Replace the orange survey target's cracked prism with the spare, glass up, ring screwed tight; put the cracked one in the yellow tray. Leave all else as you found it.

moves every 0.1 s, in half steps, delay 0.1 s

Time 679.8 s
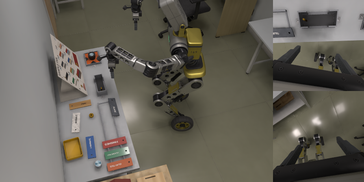C553 R489856689500600500499500600110e526813750 L450866577500600500499500600110e512822542

hold
B505500505
B517500516
B532501531
L496504497 B545502543
R496502497 B552502551
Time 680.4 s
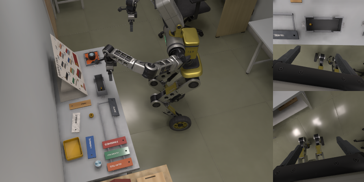C553 R473855681500600500491500600110e505813745 L444866566500600500491500600110e508822536

B554502552
B550502548
B541502540
B527501527
B512501512
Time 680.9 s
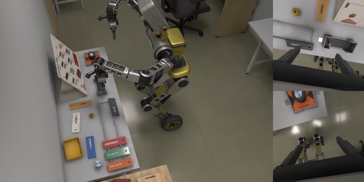C553 R443856661500600500475500597110e464813729 L433866542500600500475500597110e502822524

R504498503 L501496504
R504498503 L502498502
hold
hold
hold
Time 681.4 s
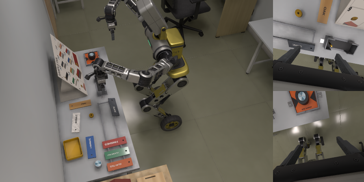C553 R443856661500600500474500597110e464813729 L434866542500600500474500597110e502822524

hold
R485508493500520500500 L513496506
R468516487500544500500 L531490511
R453524478500570500500 L550482518
R442532472500592500500e482488463 L565476525
R434534471500600500500e481486456 L574474528
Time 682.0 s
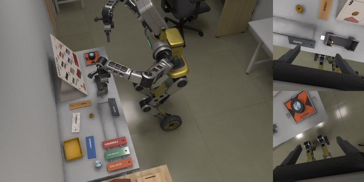C553 R435860657500600500515500599110e460811723 L442863545500600500474500597110e510821520

R432534471500600502500e480492452 L578474531
R432536471500602502500e478496450 L576474531
R432536471500602500500e477500445 L572474528
R432534469500600500500e477502443 L563478525
R434534469500600502500e477506442 L551482521
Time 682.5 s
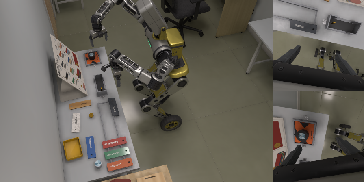C553 R416870649501600500590499543110e454811708 L462856553499600500474500597110e521820515

R440532472500602502500e480508446 L536486514
R449528477500598502500 L525492508
R462520484500578502500e485516469 L513496504
R474514488500556502500e487518482 L504498503
R487506494500530502500
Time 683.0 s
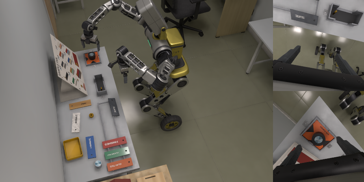C553 R403877643500600500592500461110e449814697 L469853556500600500474500597110e524819514

R496502497
hold
hold
R502506498500516500468
R505514497500536500500
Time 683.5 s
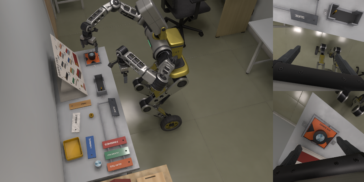C553 R402878642500600500586500449105e449814696 L469853556500600500474500597110e524819514

R505518495500560500500
R505518497500580500500e496508501
R502516498500588500500
R502518498498592500500e495510503
R502518498500592500500e498508502
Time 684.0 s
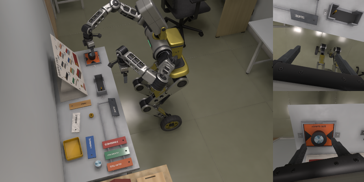C553 R403883641500600500530500405078e448816696 L469853556500600500474500597110e524819514

R500518500500592500500e496510501
R500518498500592500500e496510501
R500518500500592500500e496508499
R500518500500592500500e496510501
R500518500500592500500e498506500
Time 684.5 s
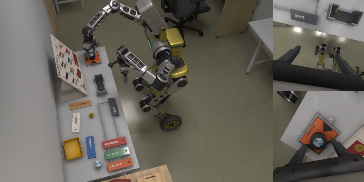C553 R403888641500600500446500416078e447819696 L469853556500600500474500597110e524819514

R500518500500592500500e498504500
R500516500500588500500e496510501
R500518500500570500500
R500516500500546500500
R500508500500522500500
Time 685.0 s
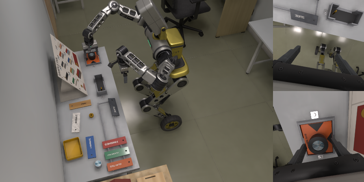C553 R403892641500600500404500471078e446820696 L469853556500600500474500597110e524819514

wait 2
R500500500500500500500
hold
R500500500500500500460
R500500500500500500460
R500500500500500500460
R500500500500500500460
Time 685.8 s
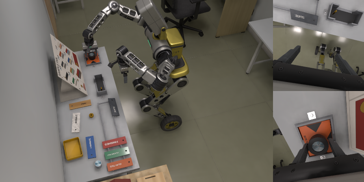C553 R403893641500600500403500474056e446820696 L469853556500600500474500597110e524819514

R500500500500492500490
R500500500500456500490
R500500500500416500490
R500500500500398500500
R500500500500396500500
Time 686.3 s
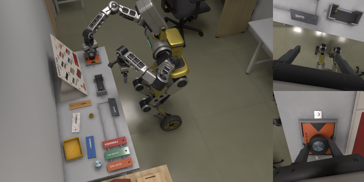C553 R403893641500600500423500436056e446823697 L469853556500600500474500597110e524819514

R500500500500396500500
R500500500500396500500
R500500500500396500500
R500500500500396500500e497508504
R500500500500394500500
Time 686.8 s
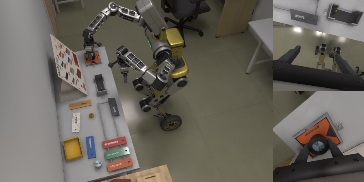C553 R403893641500600500511500401056e444826699 L469853556500600500474500597110e524819514

R500500500500394500500
R500500500500396500500
R500500500500396500500
R500500500500396500500
R500500500500396500500e500506502
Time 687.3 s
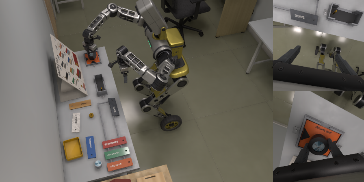C553 R403893641500600500590500456056e444830700 L469853556500600500474500597110e524819514

R500500500500394500500
R500500500500394500500
R500500500500396500500
R500500500500396500500
R500500500500396500500
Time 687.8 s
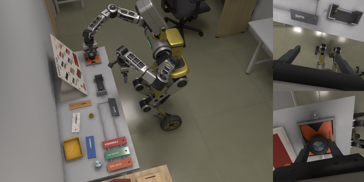C553 R403893641500600500586500551056e443833701 L469853556500600500474500597110e524820514

R500500500500396500500e500500500
R500500500500394500500
R500500500500394500500
R500500500500396500500
R500500500500396500500
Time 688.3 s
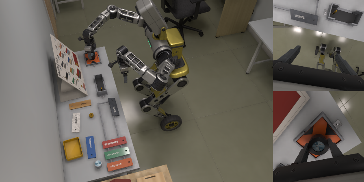C553 R403893641500600500503500600056e443834701 L469853556500600500474500597110e524819514

R500500500500396500500
R500500500500402500500
R500500500500438500500
hold
hold
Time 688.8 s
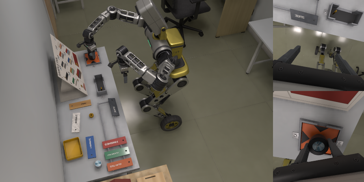C553 R403892641500600500433500574056e443836702 L469853556500600500474500597110e524819514

hold
R500500500500500500518 L505498485499496504500
R500500500500508500500 L507498469499492508500
R500500500500546500500e502490500 L508498461496488512500
R500500500500586500500 L509498459494486513500
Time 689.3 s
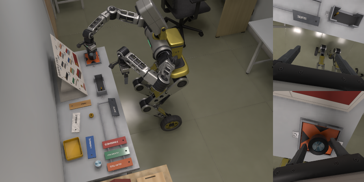C553 R403893641500600500438500579074e443836701 L470853552496600499470499596110e529822512

R500498500500602500500 L509498459493484515500
R500500498500606500500 L509498459493482515500
R500500500500606500500 L509496459493482515500
R500500500500606500500 L509496457493484515500
R500500500500606500500e504484499 L509498457491484515500
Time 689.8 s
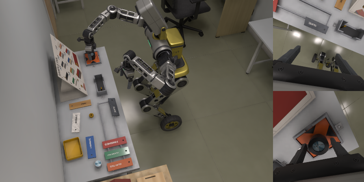C553 R403892641500600500530500595074e443834701 L473852540482598491455500590110e539828509

R500500500500606500500 L509498459491484515500
R500498500500606500500 L509498459492482513500
R500500500500608500500 L509498459492482513500
R500500500500608500500 L508498465492488511500
R500500500500606500500 L507498473493492507500
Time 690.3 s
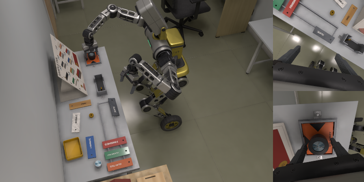C553 R403892641500600500597500524074e443831700 L475852529472594480442499581110e547834507

R500500500500606500500 L505498485
R500500500500606500500e503486496
R500500500500606500500
R500500500500606500500
R500500500500606500500
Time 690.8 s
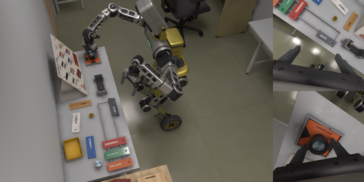C553 R403892641500600500572500430074e444828700 L476851526470593477440500580110e548835507

R500500500500606500500
R500500500502606500500e505482493
R500500500502606500500
R500498500500608500500
R500500500500608500500
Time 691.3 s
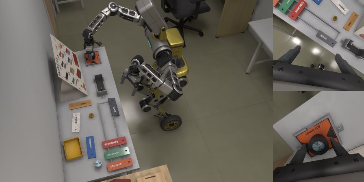C553 R403892641500600500478500402074e445825698 L476852526470593477440500580110e548835507

R500500500500606500500
R500500500500598500500
R500500500500560500500e505486495
R500500500500522500500
hold
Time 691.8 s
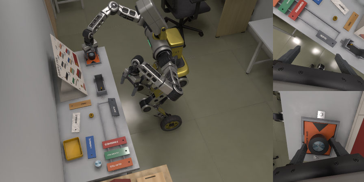C553 R403892641500600500416500446074e446821697 L476851526470593477440500580110e548835507

hold
hold
hold
R502500500
hold
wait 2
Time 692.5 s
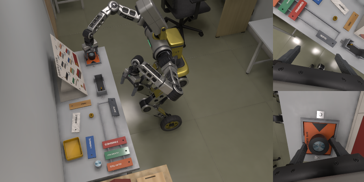C553 R403892641500600500416500446074e446821697 L476852526470593477440500580110e548835507

R500500500500500500460
R500500500500500500460
R500500500500500500460
R500500500500500500490
R500500500500474500490
R500500500500432500490
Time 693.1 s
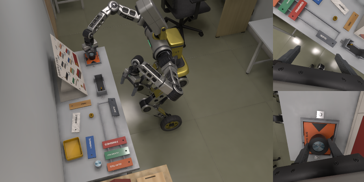C553 R403892641500600500417500444055e446822697 L476852526470593477440500580110e548835507

R500500500500404500500
R500500500500394500500
R500500500500392500500
R500500500500392500500
R500500500500394500500
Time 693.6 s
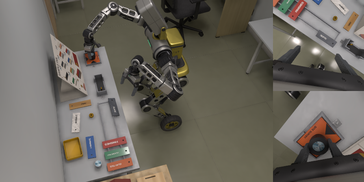C553 R403892641500600500495500400055e445826699 L476852526470593477440500580110e548835507

R500500500500394500500e499506504
R500500500500392500500
R500500500500392500500
R500500500500392500500
R500500500500394500500
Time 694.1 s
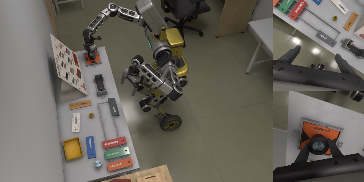C553 R403892641500600500582500443055e444829700 L476852526470593477440500580110e548835507

R500500500500394500500
R500500500500392500500e500506502
R500500500500392500500
R502500500500392500500
R502500500500394500500
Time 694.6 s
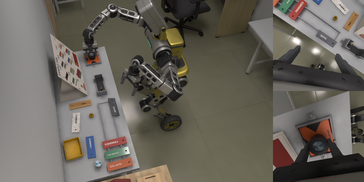C553 R403892641500600500591500541055e443832701 L476852526470593477440500580110e547835507

R500500500500394500500
R500500498500392500500
R500500498500392500500e500500500
R500500500500392500500
R500500500500392500500
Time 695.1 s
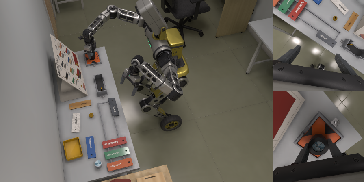C553 R403892641500600500513500599055e443834701 L476851526470593477440500580110e548835507

R502500500500394500500
R502500500500394500500
R500500500500416500500
R500500500500460500500
hold
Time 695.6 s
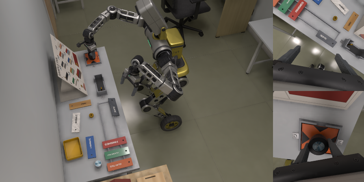C553 R403892641500600500432500573055e443836702 L476852526470593477440500580110e548835507

hold
R500500500500500500519
hold
hold
hold
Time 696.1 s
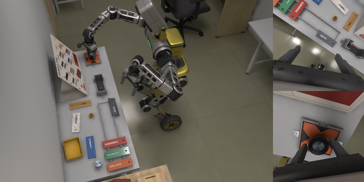C553 R403892641500600500431500572074e443836702 L476852526470593477440500580110e548835507

R500500500500508500500
R500500500500546500500
R500500500500586500500e502492500
R500500500500602500500
R500500500500606500500
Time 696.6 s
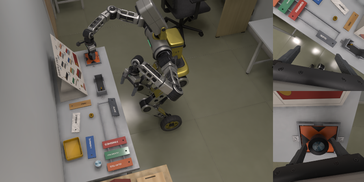C553 R403892641500600500469500595074e443835702 L476852526470593477440500580110e548835507

R500500500500608500500e502488498
R500500500500608500500
R500500500500606500500
R500500500500606500500
R500500500500608500500
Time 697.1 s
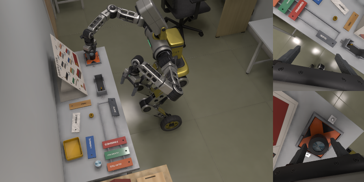C553 R403892641500600500564500577074e443833701 L476852526470593477440500580110e548835507

R500500498500608500500e503488496
R500500500500606500500
R500500500500606500500
R500500500500606500500
R500500500500606500500
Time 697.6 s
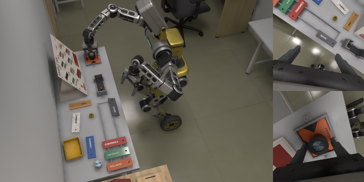C553 R403892641500600500599500485074e444830700 L476852526470593477440500580110e548835507

R500500500500608500500e505484497
R500500500500608500500
R500498500500606500500
R500500500500606500500
R500500500500608500500
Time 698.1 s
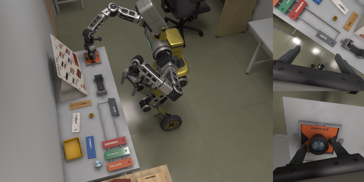C553 R403892641500600500539500408074e445827700 L476852526470593477440500580110e547835507

R500500500502608500500
R500500500502606500500e505480493
R500500500500606500500
R500500500500606500500
R500500500500600500500
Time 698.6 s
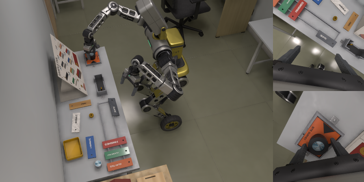C553 R403892641500600500442500419074e445823698 L476851526470593477440500580110e548835507

R500500500500562500500
hold
R500500500500502500500
hold
R500500500500500500460
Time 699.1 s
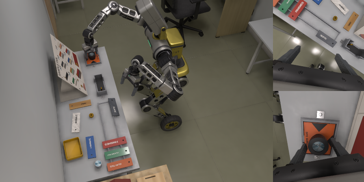C553 R403892641500600500416500446074e446822698 L476852526470593477440500580110e548835507

R500500500500500500460
R500500500500500500460
R500500500500500500490
R500500500500492500490
R500500500500454500490
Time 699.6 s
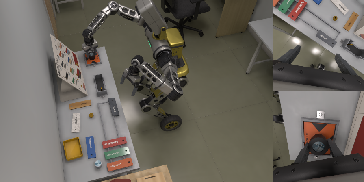C553 R403892641500600500417500444056e446822698 L476852526470593477440500580110e548835507

R500500500500414500500
R500500500500396500500
R500500500500394500500e498508502
R500500500500394500500
R500500500500392500500
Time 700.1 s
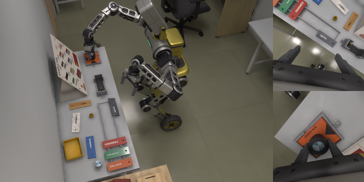C553 R403892641500600500495500400056e445825699 L476852526470593477440500580110e548835507

R500500500500392500500
R500500500500394500500
R500500500500394500500
R500500500500392500500
R500500500500392500500e498508502
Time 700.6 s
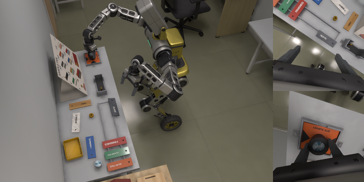C553 R403892641500600500583500444056e444829700 L476851526470593477440500580110e548835507

R500500500500394500500
R500500500500394500500
R500500500500392500500
R500500500500392500500
R502500500500392500500e500504502
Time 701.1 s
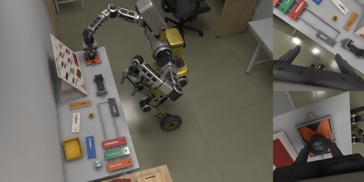C553 R403892641500600500591500541056e443832701 L476852526470593477440500580110e548835507

R502500500500392500500
R502500498500394500500
R500500498500394500500
R500500498500392498500
R502500500500392500500
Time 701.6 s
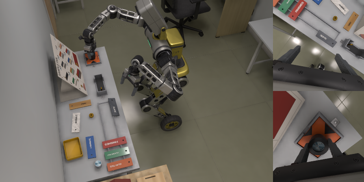C553 R403892641500600500513500599056e443835701 L476851526470593477440500580110e547835507

R502500500500392500500e500502502
R500500500500392498500
R500500500500400500500
R500500500500440500500
R500500500500480500500
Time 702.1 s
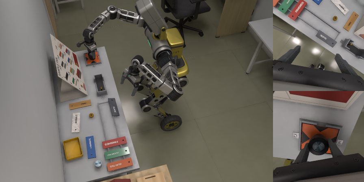C553 R403892641500600500432500574056e443836702 L476852526470593477440500580110e548835507

R500500500500496500500
hold
hold
R500500500500500500518
hold
hold
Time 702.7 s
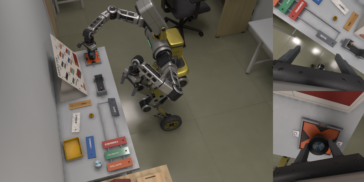C553 R403892641500600500431500572074e443836702 L476852526470593477440500580110e548835507

hold
R500500500500508500500
R500500500500544500500
R500500500500580500500
R500500500500598500500e501488496
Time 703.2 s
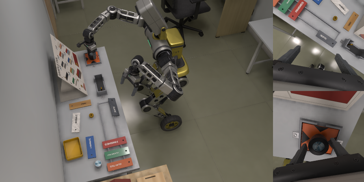C553 R403892641500600500449500586074e443836702 L476852526470593477440500580110e548835507

R500500500500600500500
R500498500500600500500
R500500500500602500500
R500500500500602500500
R500500500500600500500
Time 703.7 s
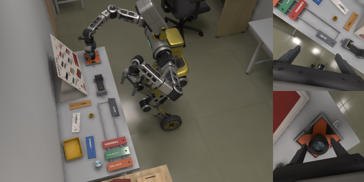C553 R403892641500600500542500591074e443834701 L476852526470593477440500580110e548835507

R500500500500600500500e504484499
R500500500500602500500
R500500498500602500500
R500500500500600500500
R500500500500600500500
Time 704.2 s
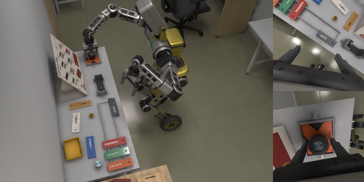C553 R403892641500600500598500518074e444831700 L476852526470593477440500580110e548835507

R500500500500602500500
R500500500500602500500
R500500500500600500500e504486499
R500500500500600500500
R500500500500602500500
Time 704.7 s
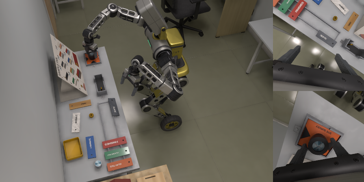C553 R403892641500600500571500429074e444828700 L476851526470593477440500580110e548835507

R500500500500602500500
R500500500500600500500
R502500500502600500500
R500500500502600500500e505482493
R500500500500602500500
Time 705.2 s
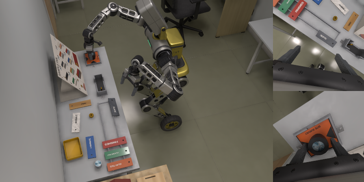C553 R403892641500600500482500402074e445825699 L476852526470593477440500580110e548835507

R500498500500594500500
R500500500500558500500
R500500500500520500500
hold
R500500500
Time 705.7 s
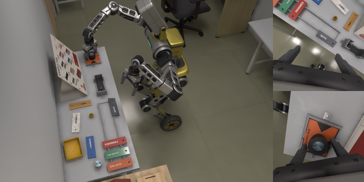C553 R403892641500600500433500426074e445823698 L476852526470593477440500580110e548835507

R500500500500500500460
R500500500500500500460
R500500500500500500460
R500500500500500500490
R500500500500492500490
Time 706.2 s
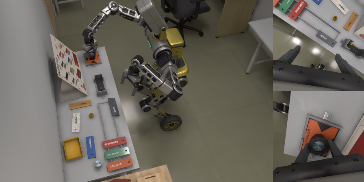C553 R403892641500600500433500426056e445823698 L476852526470593477440500580110e548835507

R500500500500456500490
R500500500500418500500
R500500500500402500500
R500500500500400500500
R500500500500398500500e499506504
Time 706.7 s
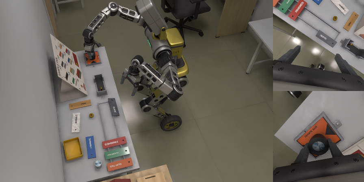C553 R403892641500600500497500400056e445826699 L476852526470593477440500580110e548835507

R500500500500398500500
R500500500500398500500
R500500500500398500500
R500500500500400500500
R500500500500400500500
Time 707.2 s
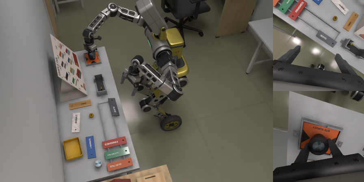C553 R403892641500600500581500441056e444829700 L476852526470593477440500580110e548835507

R500500500500398500500
R500500500500398500500e500504502
R500500500500398500500
R500500500500398500500
R500500500500398498500
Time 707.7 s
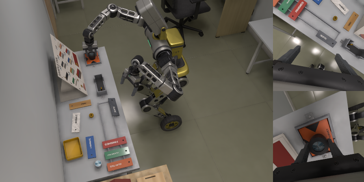C553 R403892641500600500594500533056e443832701 L476852526470593477440500580110e548835507

R500500500500398500500
R502500500500398500500
R502500500500400498500e500502500
R500500500500400500500
R500500500500398500500
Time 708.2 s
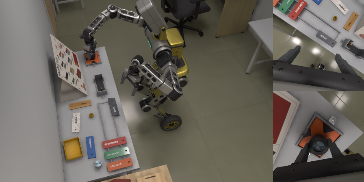C553 R403892641500600500526500596056e443833702 L476852526470593477440500580110e548835507

R500496500500398500500
R500494500500398500500
R500492500500398500500
R500492500502406500500
R500494500502442500500
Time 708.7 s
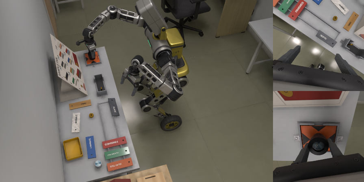C553 R403890641500600500437500577056e443836702 L476852526470593477440500580110e548835507

R500498498500480500500
hold
R500500500
R500498500
R500484500
R503470496
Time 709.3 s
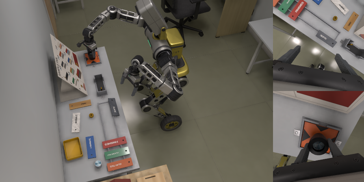C553 R403889641500600500430500572056e443835702 L476852526470593477440500580110e548835507

R515460482e504476490
R528462466e502472478
R542474444
R554490430500498500500
R559500425
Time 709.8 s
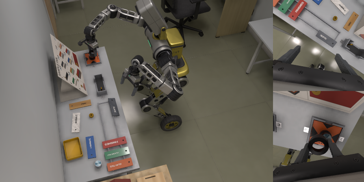C553 R410881632500600500430500571056e443830695 L476851526470593477440500580110e548835507

R559508425
R554522428
R549534435
R536548451
R523556471
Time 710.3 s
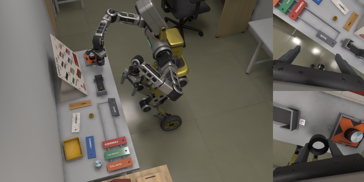C553 R425886612500600500430500571056e442832682 L476852526470593477440500580110e548835507

R510550486500498500500e498516488
R505540497
R500528500
R500520500
R500510500
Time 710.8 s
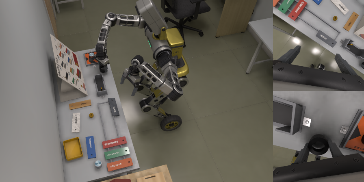C553 R427898610500600500429500570056e442836680 L476852526470593477440500580110e548835507

hold
hold
R500500500500500500519
hold
hold
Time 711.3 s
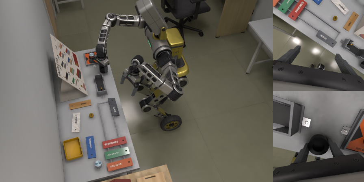C553 R427899610500600500429500570075e442836680 L476852526470593477440500580110e548835507

hold
R500490500
R500472500
R493452507498504502500
R485436520495508503500
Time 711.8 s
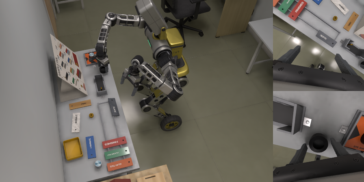C553 R427893610499600500430500571075e442834681 L476852526470593477440500580110e548835507

R469438540495514505500
R451456563492520509500
R438476579490524513500
R433490584490526514500
R438502581491526515500e514500577
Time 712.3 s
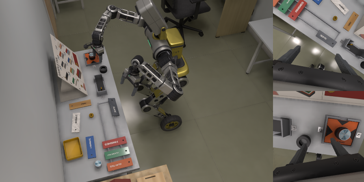C553 R413882628489599493445500583075e444830700 L476851526470593477440500580110e548835507

R443510574491526515500
R454518557494522513500
R472530536494518511500
R487534516497512508500
R497530506
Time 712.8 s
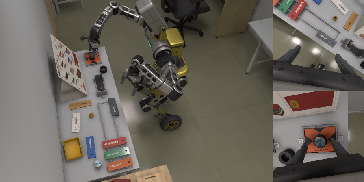C553 R403888641476597490461500592075e446833712 L476851526470593477440500580110e548835507

R500520502
hold
hold
hold
R500500498500500500460
R500500500500500500460
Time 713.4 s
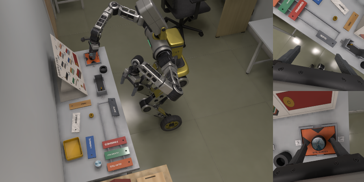C553 R403891641476597490462500592075e446834712 L476852526470593477440500580110e548835507

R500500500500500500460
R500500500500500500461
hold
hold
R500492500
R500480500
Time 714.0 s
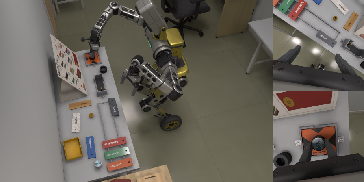C553 R403890641476597490462500592039e446834712 L476852526470593477440500580110e548835507

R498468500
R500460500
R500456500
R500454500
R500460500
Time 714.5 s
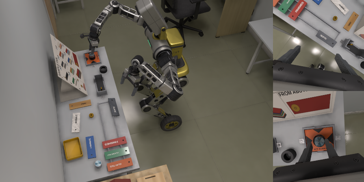C553 R403879641476597490462500592016e447830712 L476852526470593477440500580110e548835507

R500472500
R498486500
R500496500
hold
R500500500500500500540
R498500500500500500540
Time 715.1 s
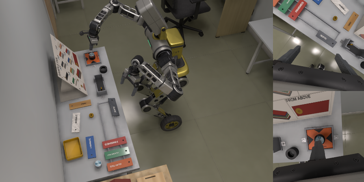C553 R403876641476597490462500592000e447828711 L476852526470593477440500580110e548835507

R500504500500500500540
R502516500500500500535
R500530502
R500542502
R500548500
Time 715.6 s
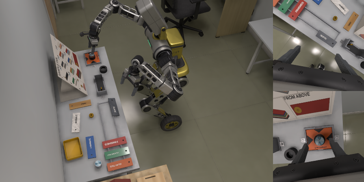C553 R403880641476597490462500592066e447831712 L476852526470593477440500580110e548835507

R500544500
R500536500
R500526502
R500518500
R500510500
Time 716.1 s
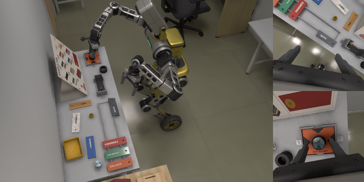C553 R403890641476597490462500592066e446835713 L476852526470593477440500580110e548835507

hold
hold
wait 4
R498500500500500500460
R498500500500500500460
R500500498500500500460
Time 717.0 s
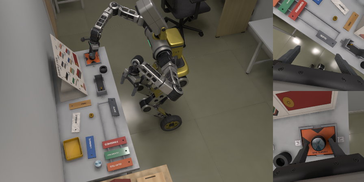C553 R403891641476597490462500592039e446835712 L476852526470593477440500580110e548835507

R500500500500500500490
R500496500500500500490
R500486500500500500490
R500472500
R500462500
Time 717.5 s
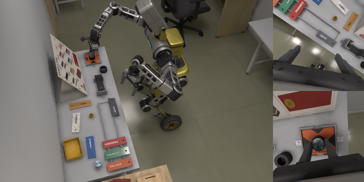C553 R403888641476597490462500592039e446834712 L476852526470593477440500580110e548835507

R500456500
R500454500
R502458498
R500466500
R500476500
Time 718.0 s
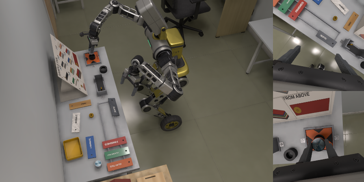C553 R403877641476597490462500592039e447829712 L476852526470593477440500580110e548835507

R500488500
hold
hold
hold
B497500504
B488500516
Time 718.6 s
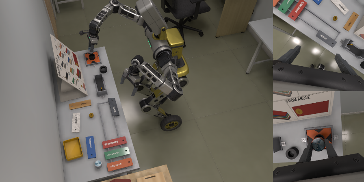C553 R403875641476597490461500592039e447829711 L477852526471593477440500580110e548835507

B476499531
R502496498 L506498499 B465499546
R502498498 B457498557
R503498496 B451497565
L502500500 B448497569
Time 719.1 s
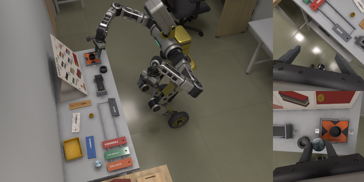C553 R423875622478597486445500584039e454829699 L517852522475593472426500567110e591835517

B448497569
B450497566
B455497559
B464498549
B474499536
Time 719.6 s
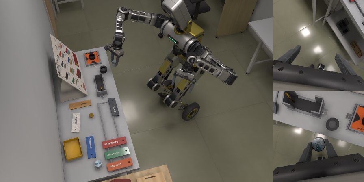C553 R455875604482597481427500568039e466829686 L569851530482593467412500548110e642835542

R496502501 L496500499 B485499520
L496500499 B496500508
L494500499 B507500507
B515500516
R500500500 B522501528
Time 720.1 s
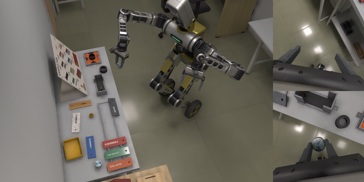C553 R458875598483597480423500564039e465829680 L577851530484593466410500543110e649835546

R500500500 L502500500 B529501539
R501500496 L502502498 B536502548
B542502555
B548503562
L502500500 B552503568
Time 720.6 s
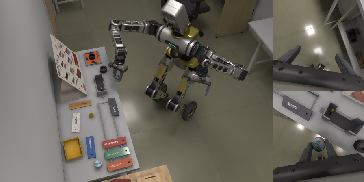C553 R458875559487597477412500548039e449829641 L588851515491593464403500525110e655835546

B556504573
B558504576
R502500498 B560504578
B560504578
B560504577
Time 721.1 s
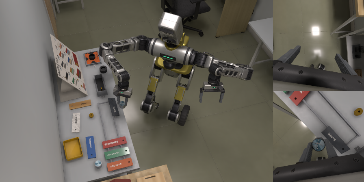C553 R472875502495597475402500521039e439829578 L608851498502593463400500496110e664835546

B558504575
B555504571
B551504566
R500498502 B546503560
L500500500 B541502553
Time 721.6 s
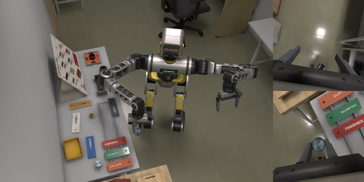C553 R498875456501597474400500494039e447829520 L631852487512593465405500470110e672835549

B534501545
B527501536
R498498502 B520501526
L498500500 B512500516
R498498502
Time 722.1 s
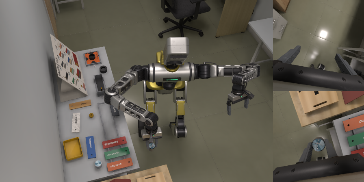C553 R515875437504597475402500482039e455829495 L643852485516593466409500458110e676835551

hold
hold
R500500500
hold
hold
R484500501500504500500
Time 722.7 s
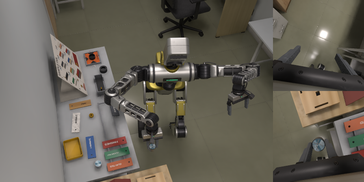C553 R514875437505597474402500482039e455829495 L642852485516593466409500458110e675835551

R463502502500508500500
R441502502500516500500
R422502503500524500500
R410502505500528500500
R402504506502532500500
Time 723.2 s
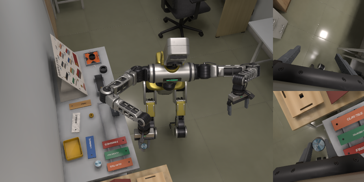C553 R497876438500596474400500499039e445831502 L642852485516593466409500458110e675835551

R398506505502534500500
R396504505500534500500
R398504505500534500500e463506541
R398504505500534502500e467504539
R398504505500534502500
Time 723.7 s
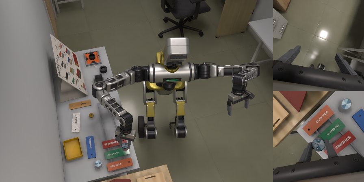C553 R468877440492597476405500531039e433834513 L642852485516593466409500458110e676835551

R398504505500534500500
R398504505500532500500
R398504505500532500500
R398504505500534502500
R398504505500534502500
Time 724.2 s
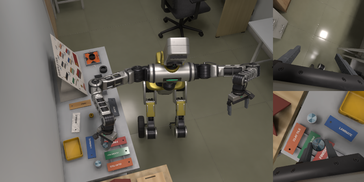C553 R440878441485597479420500560039e428837521 L642852485516593466409500458110e676835551

R398504505500534500500
R398504505500534500500
R398504505500534502500
R402504506500532502500e503494496
R406502505500532502500
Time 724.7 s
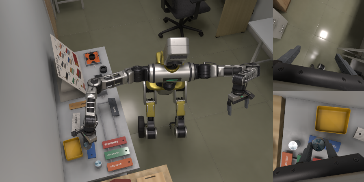C553 R409880443478597486446500584039e427838522 L642852485516593466409500458110e676835551

R415500502500532502500
R429506502500530500500
R443510503500526500500
R463514502500518502500
R482514499500512502500
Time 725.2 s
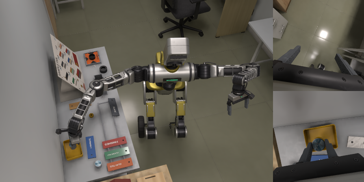C553 R393882444476597492466500594039e430838516 L642852485516593466409500458110e675835551

R492510499
hold
hold
hold
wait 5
R502514502
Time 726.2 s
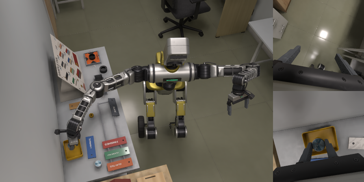C553 R392884444475597492468499595039e430838516 L642852485516593466409500458110e675835551

R502528502
R500534500
R500534498
R500528500
R500518500
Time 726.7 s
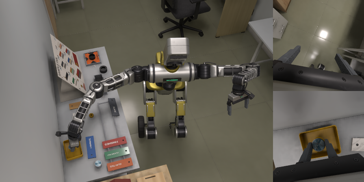C553 R393891444475597492468499595039e429842517 L642852485516593466409500458110e675835551

R500508500
hold
hold
hold
R500500500498500500519
hold
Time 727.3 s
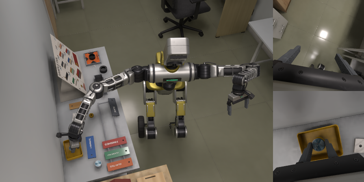C553 R393893444475597492468500595044e429842517 L642852485516593466409500458110e675835551

R500500500500500500500
R500500500
R500492500
R500474500
R513460494500498500500
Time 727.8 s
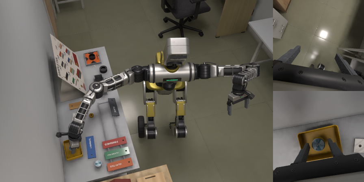C553 R393891444475597492468500595058e429841517 L642852485516593466409500458110e675835551

R535452483500494498500
R560460469503490494500
R580478456503486492500
R591492452503484492500
R593498452505484493500
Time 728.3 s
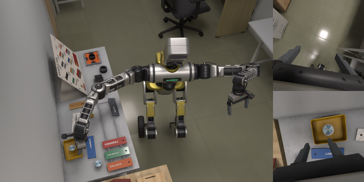C553 R410882435481598491458500591058e435838510 L642852485516593466409500458110e676835551

R591500454506484491500
R584502455504484490500
R573502461503484492500
R562502468503482492500
R544508477505484493500
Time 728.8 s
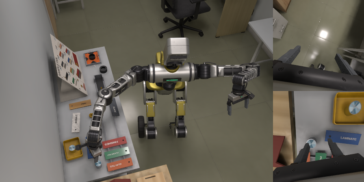C553 R432882424490599493444500583058e446837498 L642852485516593466409500458110e676835551

R527514486505488495500
R513514492
R505506497500498498500
hold
hold
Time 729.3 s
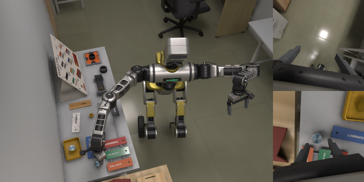C553 R435885422493600495440500580058e451838495 L642852485516593466409500458110e676835551

hold
R497512493497500504514
R496526489495500505500
R495534491495500505500
R497532495
R498528498
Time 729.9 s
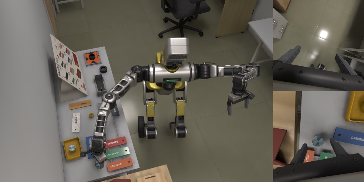C553 R435890420490599492440500580072e449841496 L642852485516593466409500458110e675835551

R500520498
R500510500
hold
R500500500
hold
R500500500500500500460
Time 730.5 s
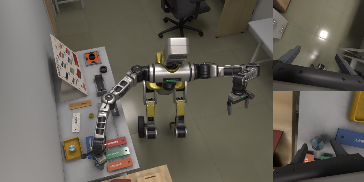C553 R435894420490599492440500580072e449842496 L642852485516593466409500458110e675835551

R500500500500500500460
R500500500500500500460
R500500500500500500490
R500498500500500500490
R500484500500500500490
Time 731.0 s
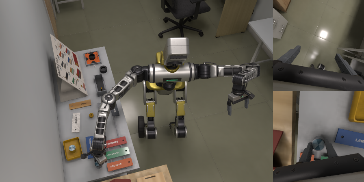C553 R435894420490599492440500580039e449842496 L642852485516593466409500458110e675835551

R500466500
R501446504
R505432509
R509428520
R513432531e475460530
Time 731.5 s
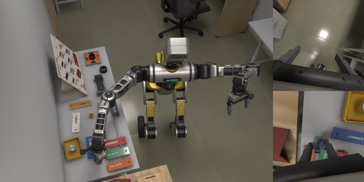C553 R436879422490599492440500580039e448836497 L642852485516593466409500458110e675835551

R514450539e466468535
R516466539e466484535
R513482533
R510490524
hold
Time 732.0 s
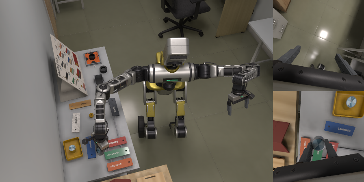C553 R439871431490599492440500580039e440831506 L642852485516593466409500458110e675835551

R502498502
hold
hold
B497500497
B491500489
B482500478
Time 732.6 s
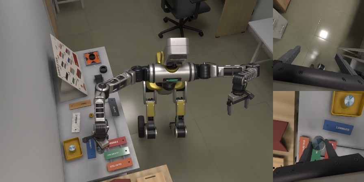C553 R438871434490599493441500581039e439831509 L641852485516593466409500459110e675835551

R497498504 B472501466
L498498502 B463502455
B456502446
R500498502 L498500500 B450503439
B445503432
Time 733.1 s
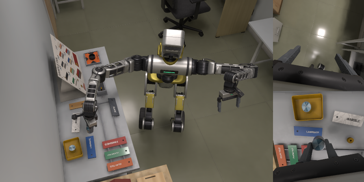C553 R415871478489599494456500590039e430831551 L624852490509593464403500476110e670835549

R500498502 B441504427
B438504425
B438504424
B439505424
R500500500 B441505427
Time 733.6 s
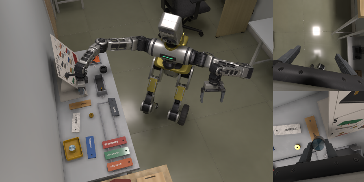C553 R397871553488599498484500599039e432831619 L601852505499593463400501505110e661835548

B445504432
B450503438
R500500498 B456502446
B464501455
R501500496 B472501466
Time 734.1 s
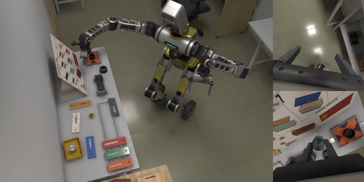C553 R398870614487599500506500600039e447831670 L587851521490593464404500527110e655835549

R501500496502500500500 L500500498 B481500477
R501500496 L502500498 B491500488
R499500496 L502502498
hold
hold
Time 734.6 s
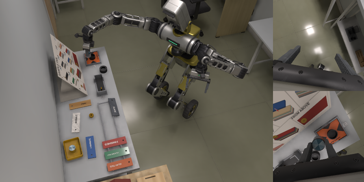C553 R400870624487599502511500599039e452831678 L585852524489593465405500531110e654835550

hold
hold
hold
R504506515500502500500
R507516534500506500500
R508524552498508500500
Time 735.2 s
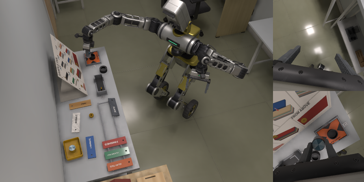C553 R401871627487599502512499599039e452832683 L585852524489593465405500531110e654835550

R510530562500510500500
R511534559500510500500
R509534544500508498500
R506532525500506498500
R502526511500504500500
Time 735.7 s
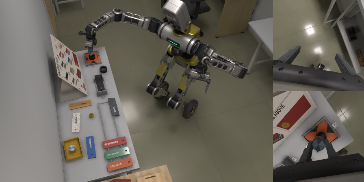C553 R403880641488599503520500598039e453838697 L585852525489593465405500531110e654835550

hold
R500504500
R500500500
hold
hold
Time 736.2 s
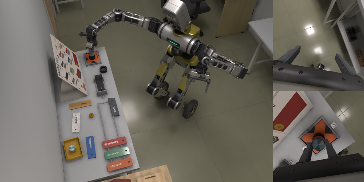C553 R403883641487599503521500598039e453838698 L585852525489593465405500531110e654835550

hold
R498500498
hold
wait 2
R500508500
R500518500
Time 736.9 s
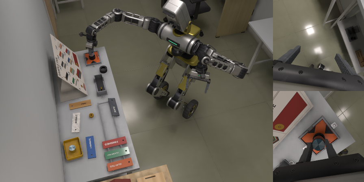C553 R403884641487599503521500598039e452838697 L585852525489593464405500531110e654835550

R500520500
R500518500
R500516500
R500518500
R500516500
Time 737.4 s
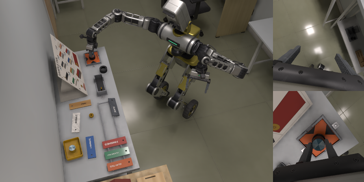C553 R403889641487599503521500598039e452840698 L585852525489593465405500531110e654835550

R502514500
R502508500
hold
hold
R500502500500500500539
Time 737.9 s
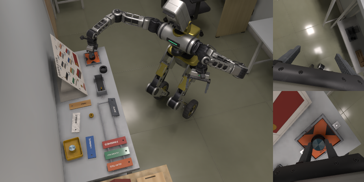C553 R403891641487599503521500598039e452841698 L585852525489593464405500531110e654835550

hold
hold
hold
R500490500
R500472500
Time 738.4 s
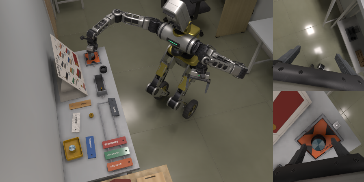C553 R403890641487599503521500598078e452841698 L585852525489593465405500531110e654835550

R511462484500490498500
R531466457501472496500
R549478433501456494500
R561490423499446492500e496484465
R564500419501442492500
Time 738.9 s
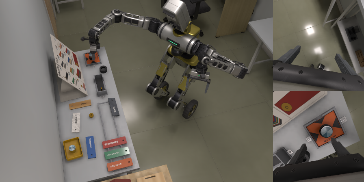C553 R413883628491600500491500600078e452837692 L585852525489593464405500531110e654835550

R560500421501440492500
R554504430501440492500
R544510444503440492500
R531514460503446494500
R518518477503456494500
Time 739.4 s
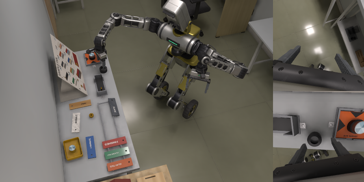C553 R426885611498600499439500580078e451836679 L585852524489593465405500531110e654835550

R508516489503470496500
hold
R500502500
hold
hold
R500516502
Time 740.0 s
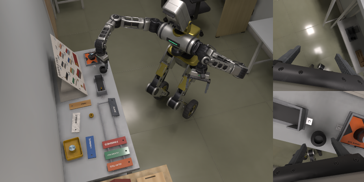C553 R427887610500600500429500571078e450837678 L585852525489593465405500531110e654835550

R502534502
R502542502
R500540500
R500532500
R500524500
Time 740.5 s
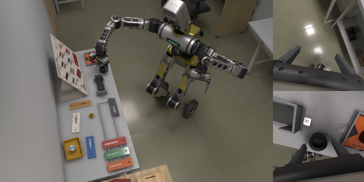C553 R427896610500600500430500571078e450841678 L585852525489593465405500531110e654835550

R500512500
hold
hold
R500500500500498500460
R500500500500498500460
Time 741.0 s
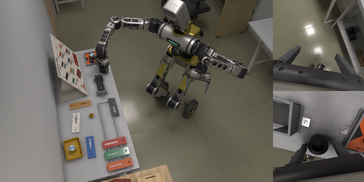C553 R428899610500600500429500571077e450842678 L585852525489593465405500531110e654835550

R500500500500500500460
R500500500500500500490
R500496500500500500490
R500482500500500500490
R500466500e502478498
R495448505500502500500e504474503
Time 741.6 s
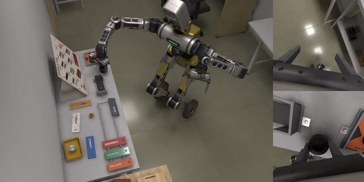C553 R427896610500600500429500570055e450840678 L585852525489593465405500531110e654835550

R487436516500504500500
R467442539500506500500
R451458561500508500500
R443478574500508500500
R441492575500508500500
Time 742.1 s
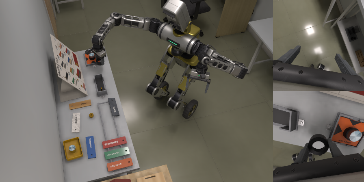C553 R419882620500600500433500574055e451837686 L585852525489593464405500531110e654835550

R444496572500510500500
R449498565500510500500
R457502554502510500500
R467506543502508500500
R477512529500508500500
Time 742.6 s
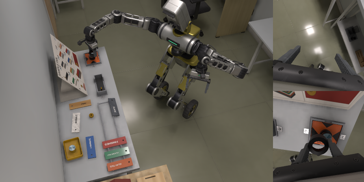C553 R406882638500600500440500580055e452838692 L585852525489593464405500531110e654835550

R487514518500506502500
R495510507
hold
hold
hold
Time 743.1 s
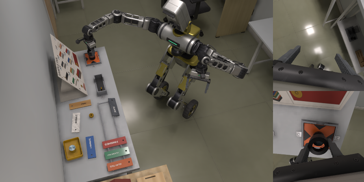C553 R403884641500600500442500581055e452839694 L585852525489593465405500531110e654835550

R500514500
R502526500
R502526502
R500518500
R500514500
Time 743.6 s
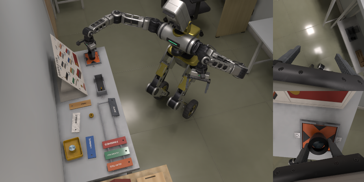C553 R403889641500600500442500582055e452841695 L585852525489593465405500531110e654835550

R500512500
R500510500
R500508498500508500500
R500504500500546500500e500494500
R500502500500586500500
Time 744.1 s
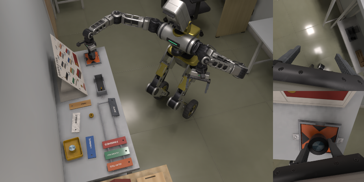C553 R403892641500600500455500589055e452841695 L585852525489593464405500531110e654835550

R500502500500606500500
R500502500500608500500
R500502500500608500500
R500502500500608500500
R500502500500608500500e502492500
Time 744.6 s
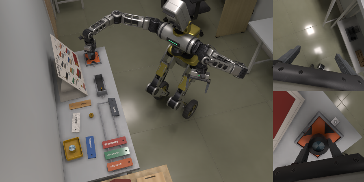C553 R403892641500600500552500585055e451841694 L585852525489593465405500531110e654835550

R500502500500608500500
R500502500500610500500
R500502500500610500500
R500502502500608500500
R500502502500608500500
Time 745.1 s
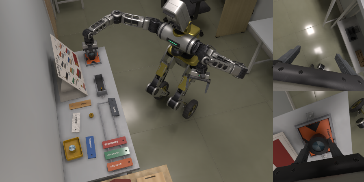C553 R403892641500600500600500499055e452840694 L585852525489593464405500531110e654835550

R502502500500608500500
R502502500500608500500
R500502500500608500500e500494500
R500502500500608500500
R500502500500608500500
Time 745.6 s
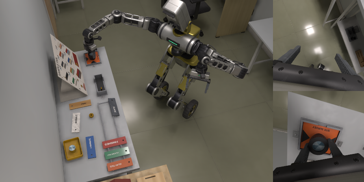C553 R403892641500600500550500414055e452840695 L585852525489593464405500531110e654835550

R500502500500608500500
R502502500500610500500
R502502500500610500500e500494500
R500502500500608500500
R500502498500608500500
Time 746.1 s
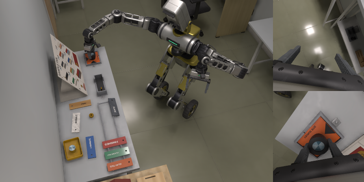C553 R403892641500600500451500413055e452839695 L585852525489593465405500531110e654835550

R500502498500608500500
R500502498500608500500
R500502498500608500500
R500502498500608500500e500496498
R500502500500608500500
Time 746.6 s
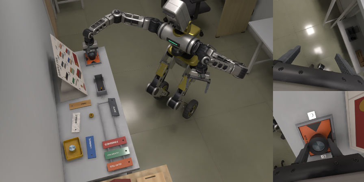C553 R403892641500600500400500497055e452839695 L585852525489593464405500531110e654835550

R500502500500600500500
R500502500500562500500
R500502500500522500500
hold
hold
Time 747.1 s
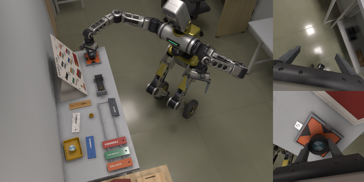C553 R403892641500600500410500544055e452839695 L585852525489593464405500531110e654835550

R500502500500500500519
hold
hold
hold
R498500498500492500500
R498500498500454500500
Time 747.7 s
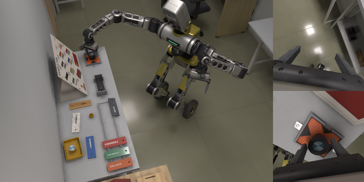C553 R403892641500600500410500543074e452839695 L585852525489593464405500531110e654835550

R500500500500414500500
R500498502500394500500e500496500
R500498500500392500500
R500498498500392500500
R500500500500390500500
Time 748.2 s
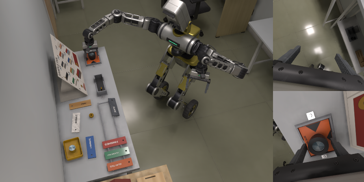C553 R403892641500600500408500461074e452839695 L585852525489593465405500531110e654835550

R500502502500390500500
R500500500500392500500
R500500500500392500500e498498498
R500500500500390500500
R500500500500390500500
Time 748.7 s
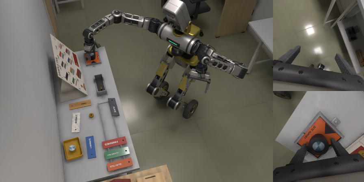C553 R403892641500600500488500401074e452840695 L585852525489593464405500531110e654835550

R500500500500392500500
R498500500500392500500
R500500500500392500500e500494498
R500500498500390500500
R500498498500390500500
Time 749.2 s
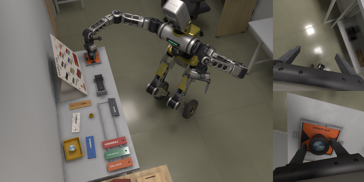C553 R403892641500600500579500439074e452840694 L585852525489593465405500531110e654835550

R500500500500392500500
R500500500500392500500
R500500500500392500500
R500500500500390500500
R500500502500390500500
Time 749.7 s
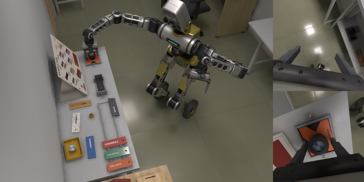C553 R403892641500600500593500537074e452841694 L585852525489593465405500531110e654835550

R500500500500400500500e500496500
R500500500500438498500
R500498500500478500500
R500500500
hold
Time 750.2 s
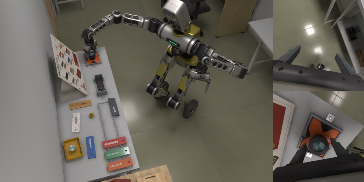C553 R403892641500600500556500583074e452841695 L585852525489593464405500531110e654835550

R498500500500500500460
R500500500500500500460
R500500500500500500460
R500500500500500500490
R500500500500508500490
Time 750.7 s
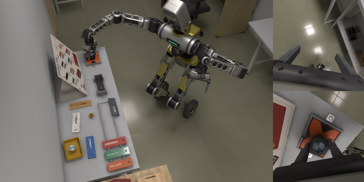C553 R403892641500600500556500583056e452841695 L585852525489593465405500531110e654835550

R500500500500546500490
R500500500500588500500
R500500500500606500500
R500500500500608500500
R500500500500608500500
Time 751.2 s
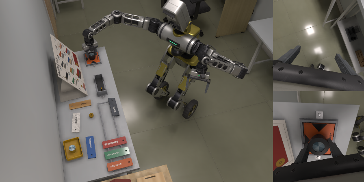C553 R403892641500600500595500532056e452841694 L585852525489593465405500531110e654835550

R500500500500610500500e500490498
R500500500500610500500
R500500500500608500500
R500500500500608500500
R500500500500610500500
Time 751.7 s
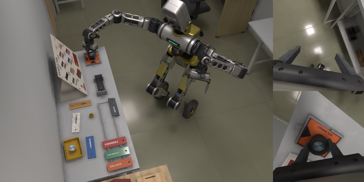C553 R403892641500600500576500435056e452840694 L585852525489593465405500531110e654835550

R500500500500610500500
R498500500500608500500
R498500500500608500500
R500500500500610500500e500494500
R500500500500610500500
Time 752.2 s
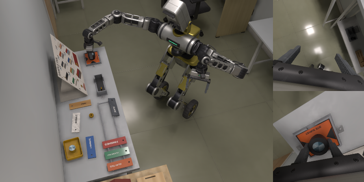C553 R403892641500600500482500402056e452840694 L585852525489593464405500531110e654835550

R500500500500608500500
R500500500500608500500
R500500500500610500500
R500500500500610500500
R500500500500608500500e502490500
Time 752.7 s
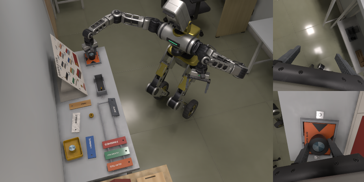C553 R403892641500600500406500466056e452840694 L585852525489593465405500531110e654835550

R502500500500608500500
R502500500500602500500
R500500502500564500500
hold
hold
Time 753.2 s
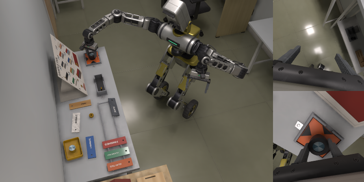C553 R403892641500600500410500543056e452839694 L585852524489593465405500531110e654835550

hold
R500500500500500500518
hold
hold
hold
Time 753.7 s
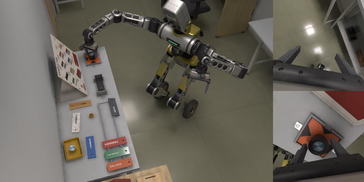C553 R403892641500600500410500543074e452839695 L585852525489593464405500531110e654835550

R500500500500476500500
R500500500500432500500
R500500500500402500500
R500500500500392500500
R500500500500390500500
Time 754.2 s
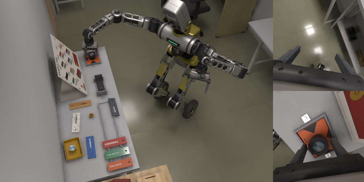C553 R403892641500600500402500480074e452839694 L585852525489593464405500531110e654835550

R500500500500392500500
R500500500500392500500e500494498
R500500500500392500500
R500498500500392502500
R500502500500390500500
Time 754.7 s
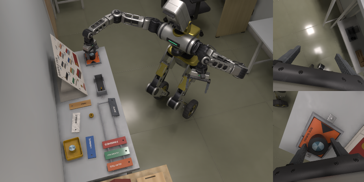C553 R403892641500600500467500405074e452839694 L585852525489593465405500531110e654835550

R500502500500390500500
R500500500500392500500
R500500502500392500500
R500500500500392500500
R500500500500392500500e500498500
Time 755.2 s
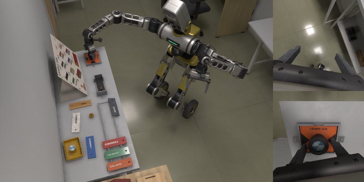C553 R403892641500600500565500424074e452841694 L585852525489593464405500531110e654835550

R500500500500392500500
R500498498500392500500
R500500500500390500500
R500500500498390500500
R500500500500392500500e502498502
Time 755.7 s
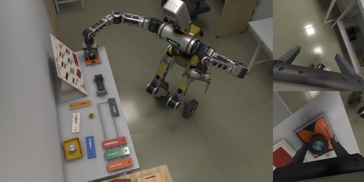C553 R403892641500600500598500517074e452841695 L585852525489593465405500531110e654835550

R500500500500392500500
R500500498500392500500
R500500500500416500500
R500500500500460500500
hold
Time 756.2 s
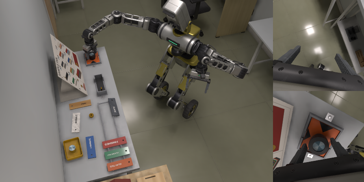C553 R403892641500600500557500582074e452841695 L585852525489593465405500531110e654835550

hold
R500500500500500500460
R500500500500500500460
R500500500500500500460
R500500500500500500490
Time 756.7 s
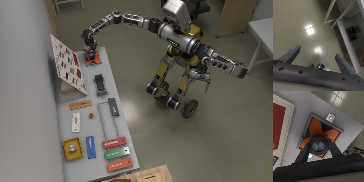C553 R403892641500600500556500583055e452841695 L585852525489593464405500531110e654835550

R500500500500508500490
R500500500500546500490
R500500500500588500500e500492498
R500500500500606500500
R500500500500608500500
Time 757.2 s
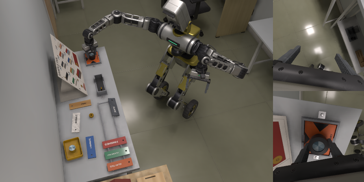C553 R403892641500600500591500541055e452840694 L585852525489593465405500531110e654835550

R500500500500608500500
R500500500500608500500
R500500500500608500500
R500500500500610500500
R500500500500610500500e502496502
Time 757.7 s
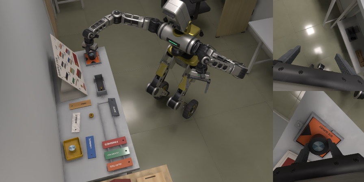C553 R403892641500600500582500442055e452841694 L585852525489593464405500531110e654835550

R500500500500608500500
R500500500500608500500
R500500500500608500500
R500500500500608500500
R500500500500610500500e502492500
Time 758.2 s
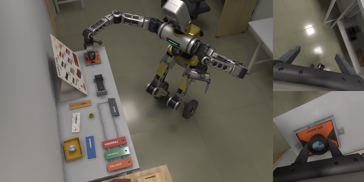C553 R403892641500600500493500400055e452840694 L585852525489593465405500531110e654835550

R500500500500610500500
R500500500500608500500
R500500500500608500500
R500500500500610500500
R500500500500610500500
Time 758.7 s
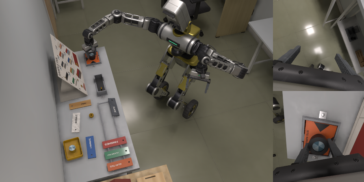C553 R403892641500600500410500456055e452840694 L585852525489593464405500531110e654835550

R500500500500608500500
R500500500500608500500e500490498
R500500500500602500500
R500500500500562500500
R500500500500522500500
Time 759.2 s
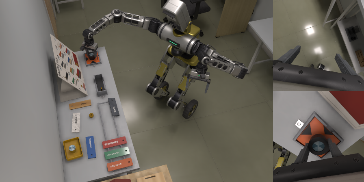C553 R403893641500600500409500542055e452839694 L585852525489593465405500531110e654835550

hold
hold
R500500500500500500519
hold
hold
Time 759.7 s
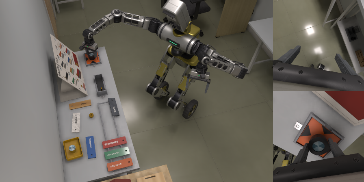C553 R403893641500600500410500543074e452839694 L585852525489593464405500531110e654835550

hold
R500500500500492500500
R500500500500456500500
R500500500500418500500
R500500500500402500500
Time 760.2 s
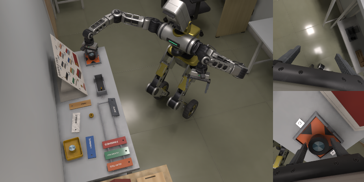C553 R403893641500600500401500512074e452839694 L585852525489593464405500531110e654835550

R500500500500398500500
R500500500500398500500
R500500500500398500500
R500500500500398500500
R500500500500400500500e500498500
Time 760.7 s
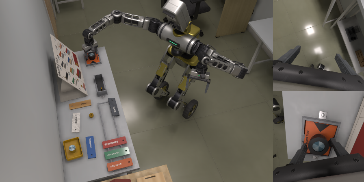C553 R403892641500600500434500425074e452840694 L585852525489593465405500531110e654835550

R500500500500400500500
R500500500500398500500
R500502500500398500500
R500500500500398502500
R500500500500398502500e502494502
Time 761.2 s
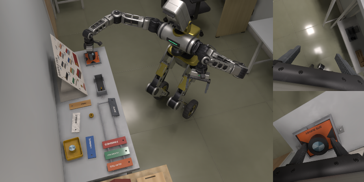C553 R403893641500600500524500403074e452841695 L585852525489593465405500531110e654835550

R500500500500398500500
R500498500500398500500
R500500500500398500500
R500500500500398500500
R500500500500400498500
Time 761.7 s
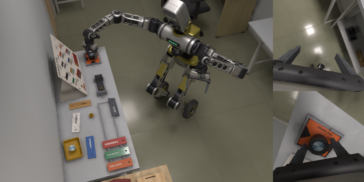C553 R403893641500600500594500466074e452840695 L585852525489593465405500531110e654835550

R500500500500400500500
R500500500500398500500
R500500500500398500500
R500500500500398500500e500496500
R500500500500398500500
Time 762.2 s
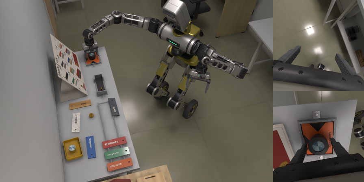C553 R403893641500600500582500558074e452841695 L585852525489593464405500531110e654835550

R500500500500406500500
R500502500500442500500
R500500500500480500500
hold
hold
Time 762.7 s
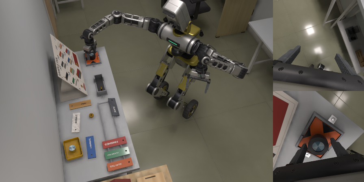C553 R403893641500600500548500588074e452841695 L585852525489593465405500531110e654835550

R500500500500500500460
R500500500500500500460
R500500500500500500460
R500500500500500500490
R500500500500524500490
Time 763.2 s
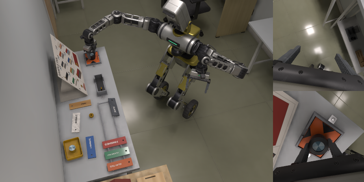C553 R403892641500600500548500588055e452841695 L585852525489593465405500531110e654835550

R500500500500566500490
R500500500500594500500
R500500500500602500500e500492498
R500500500500604500500
R500500500500604500500
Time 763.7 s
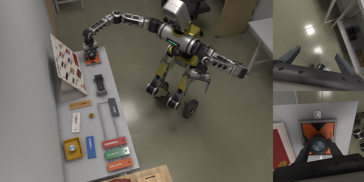C553 R403893641500600500597500525055e452840694 L585852525489593465405500531110e654835550

R500500500500604500500
R500500500500604500500
R500500500500604500500
R500500500500604500500
R500500500500606500500
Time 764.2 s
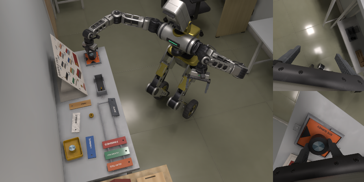C553 R403893641500600500574500433055e452841694 L585852525489593464405500531110e654835550

R500500500500606500500e502494502
R500500500500604500500
R500500500500604500500
R500500500500604500500
R500500500500604500500
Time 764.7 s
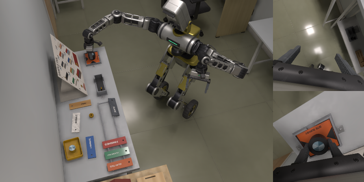C553 R403893641500600500484500401055e452840694 L585852525489593464405500531110e654835550

R500500500500604500500
R500500500500604500500e502490500
R500500500500604500500
R500500500500604500500
R500500500500604500500
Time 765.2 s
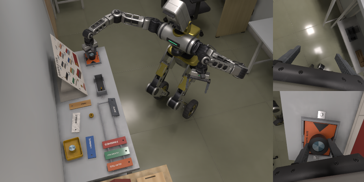C553 R403893641500600500409500460055e452839695 L585852525489593465405500531110e654835550

R500500500500604500500
R500500500500580500500
R500500500500540500500
hold
hold
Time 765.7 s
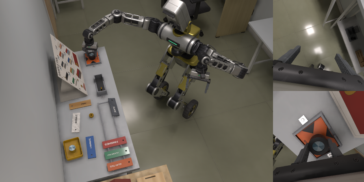C553 R403893641500600500401500512055e452839695 L585852525489593464405500531110e654835550

R500500500500506500540
R500500500500506500540
R500500500500504500540
R500500500500502500515
R500496500
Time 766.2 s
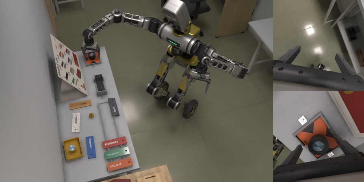C553 R403893641500600500401500515110e452839695 L585852525489593464405500531110e654835550

R500482500
R500462500
R502438498
R509418493
R525416486
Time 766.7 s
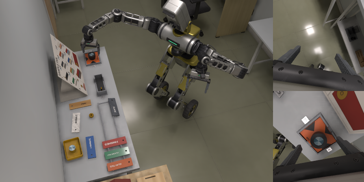C553 R404880641500600499401500515110e452835694 L585852525489593464405500531110e654835550

R538422480
R542438477e505472495
R542454479e505478497
R533470483e503486496
R520480489e501490494
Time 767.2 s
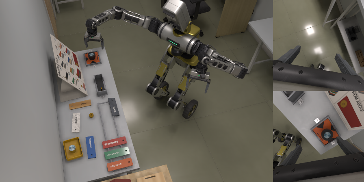C553 R415864635500600500401500515110e453829693 L585852525489593465405500531110e654835550

R509490495
R504498499
hold
R500500500
hold
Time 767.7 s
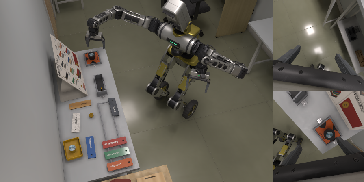C553 R416863634500600500401500515110e454829692 L585852525489593465405500531110e654835550

hold
hold
hold
hold
hold
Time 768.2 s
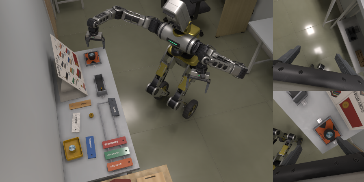C553 R416863634500600500401500515110e454829692 L585852525489593464405500531110e654835550

done
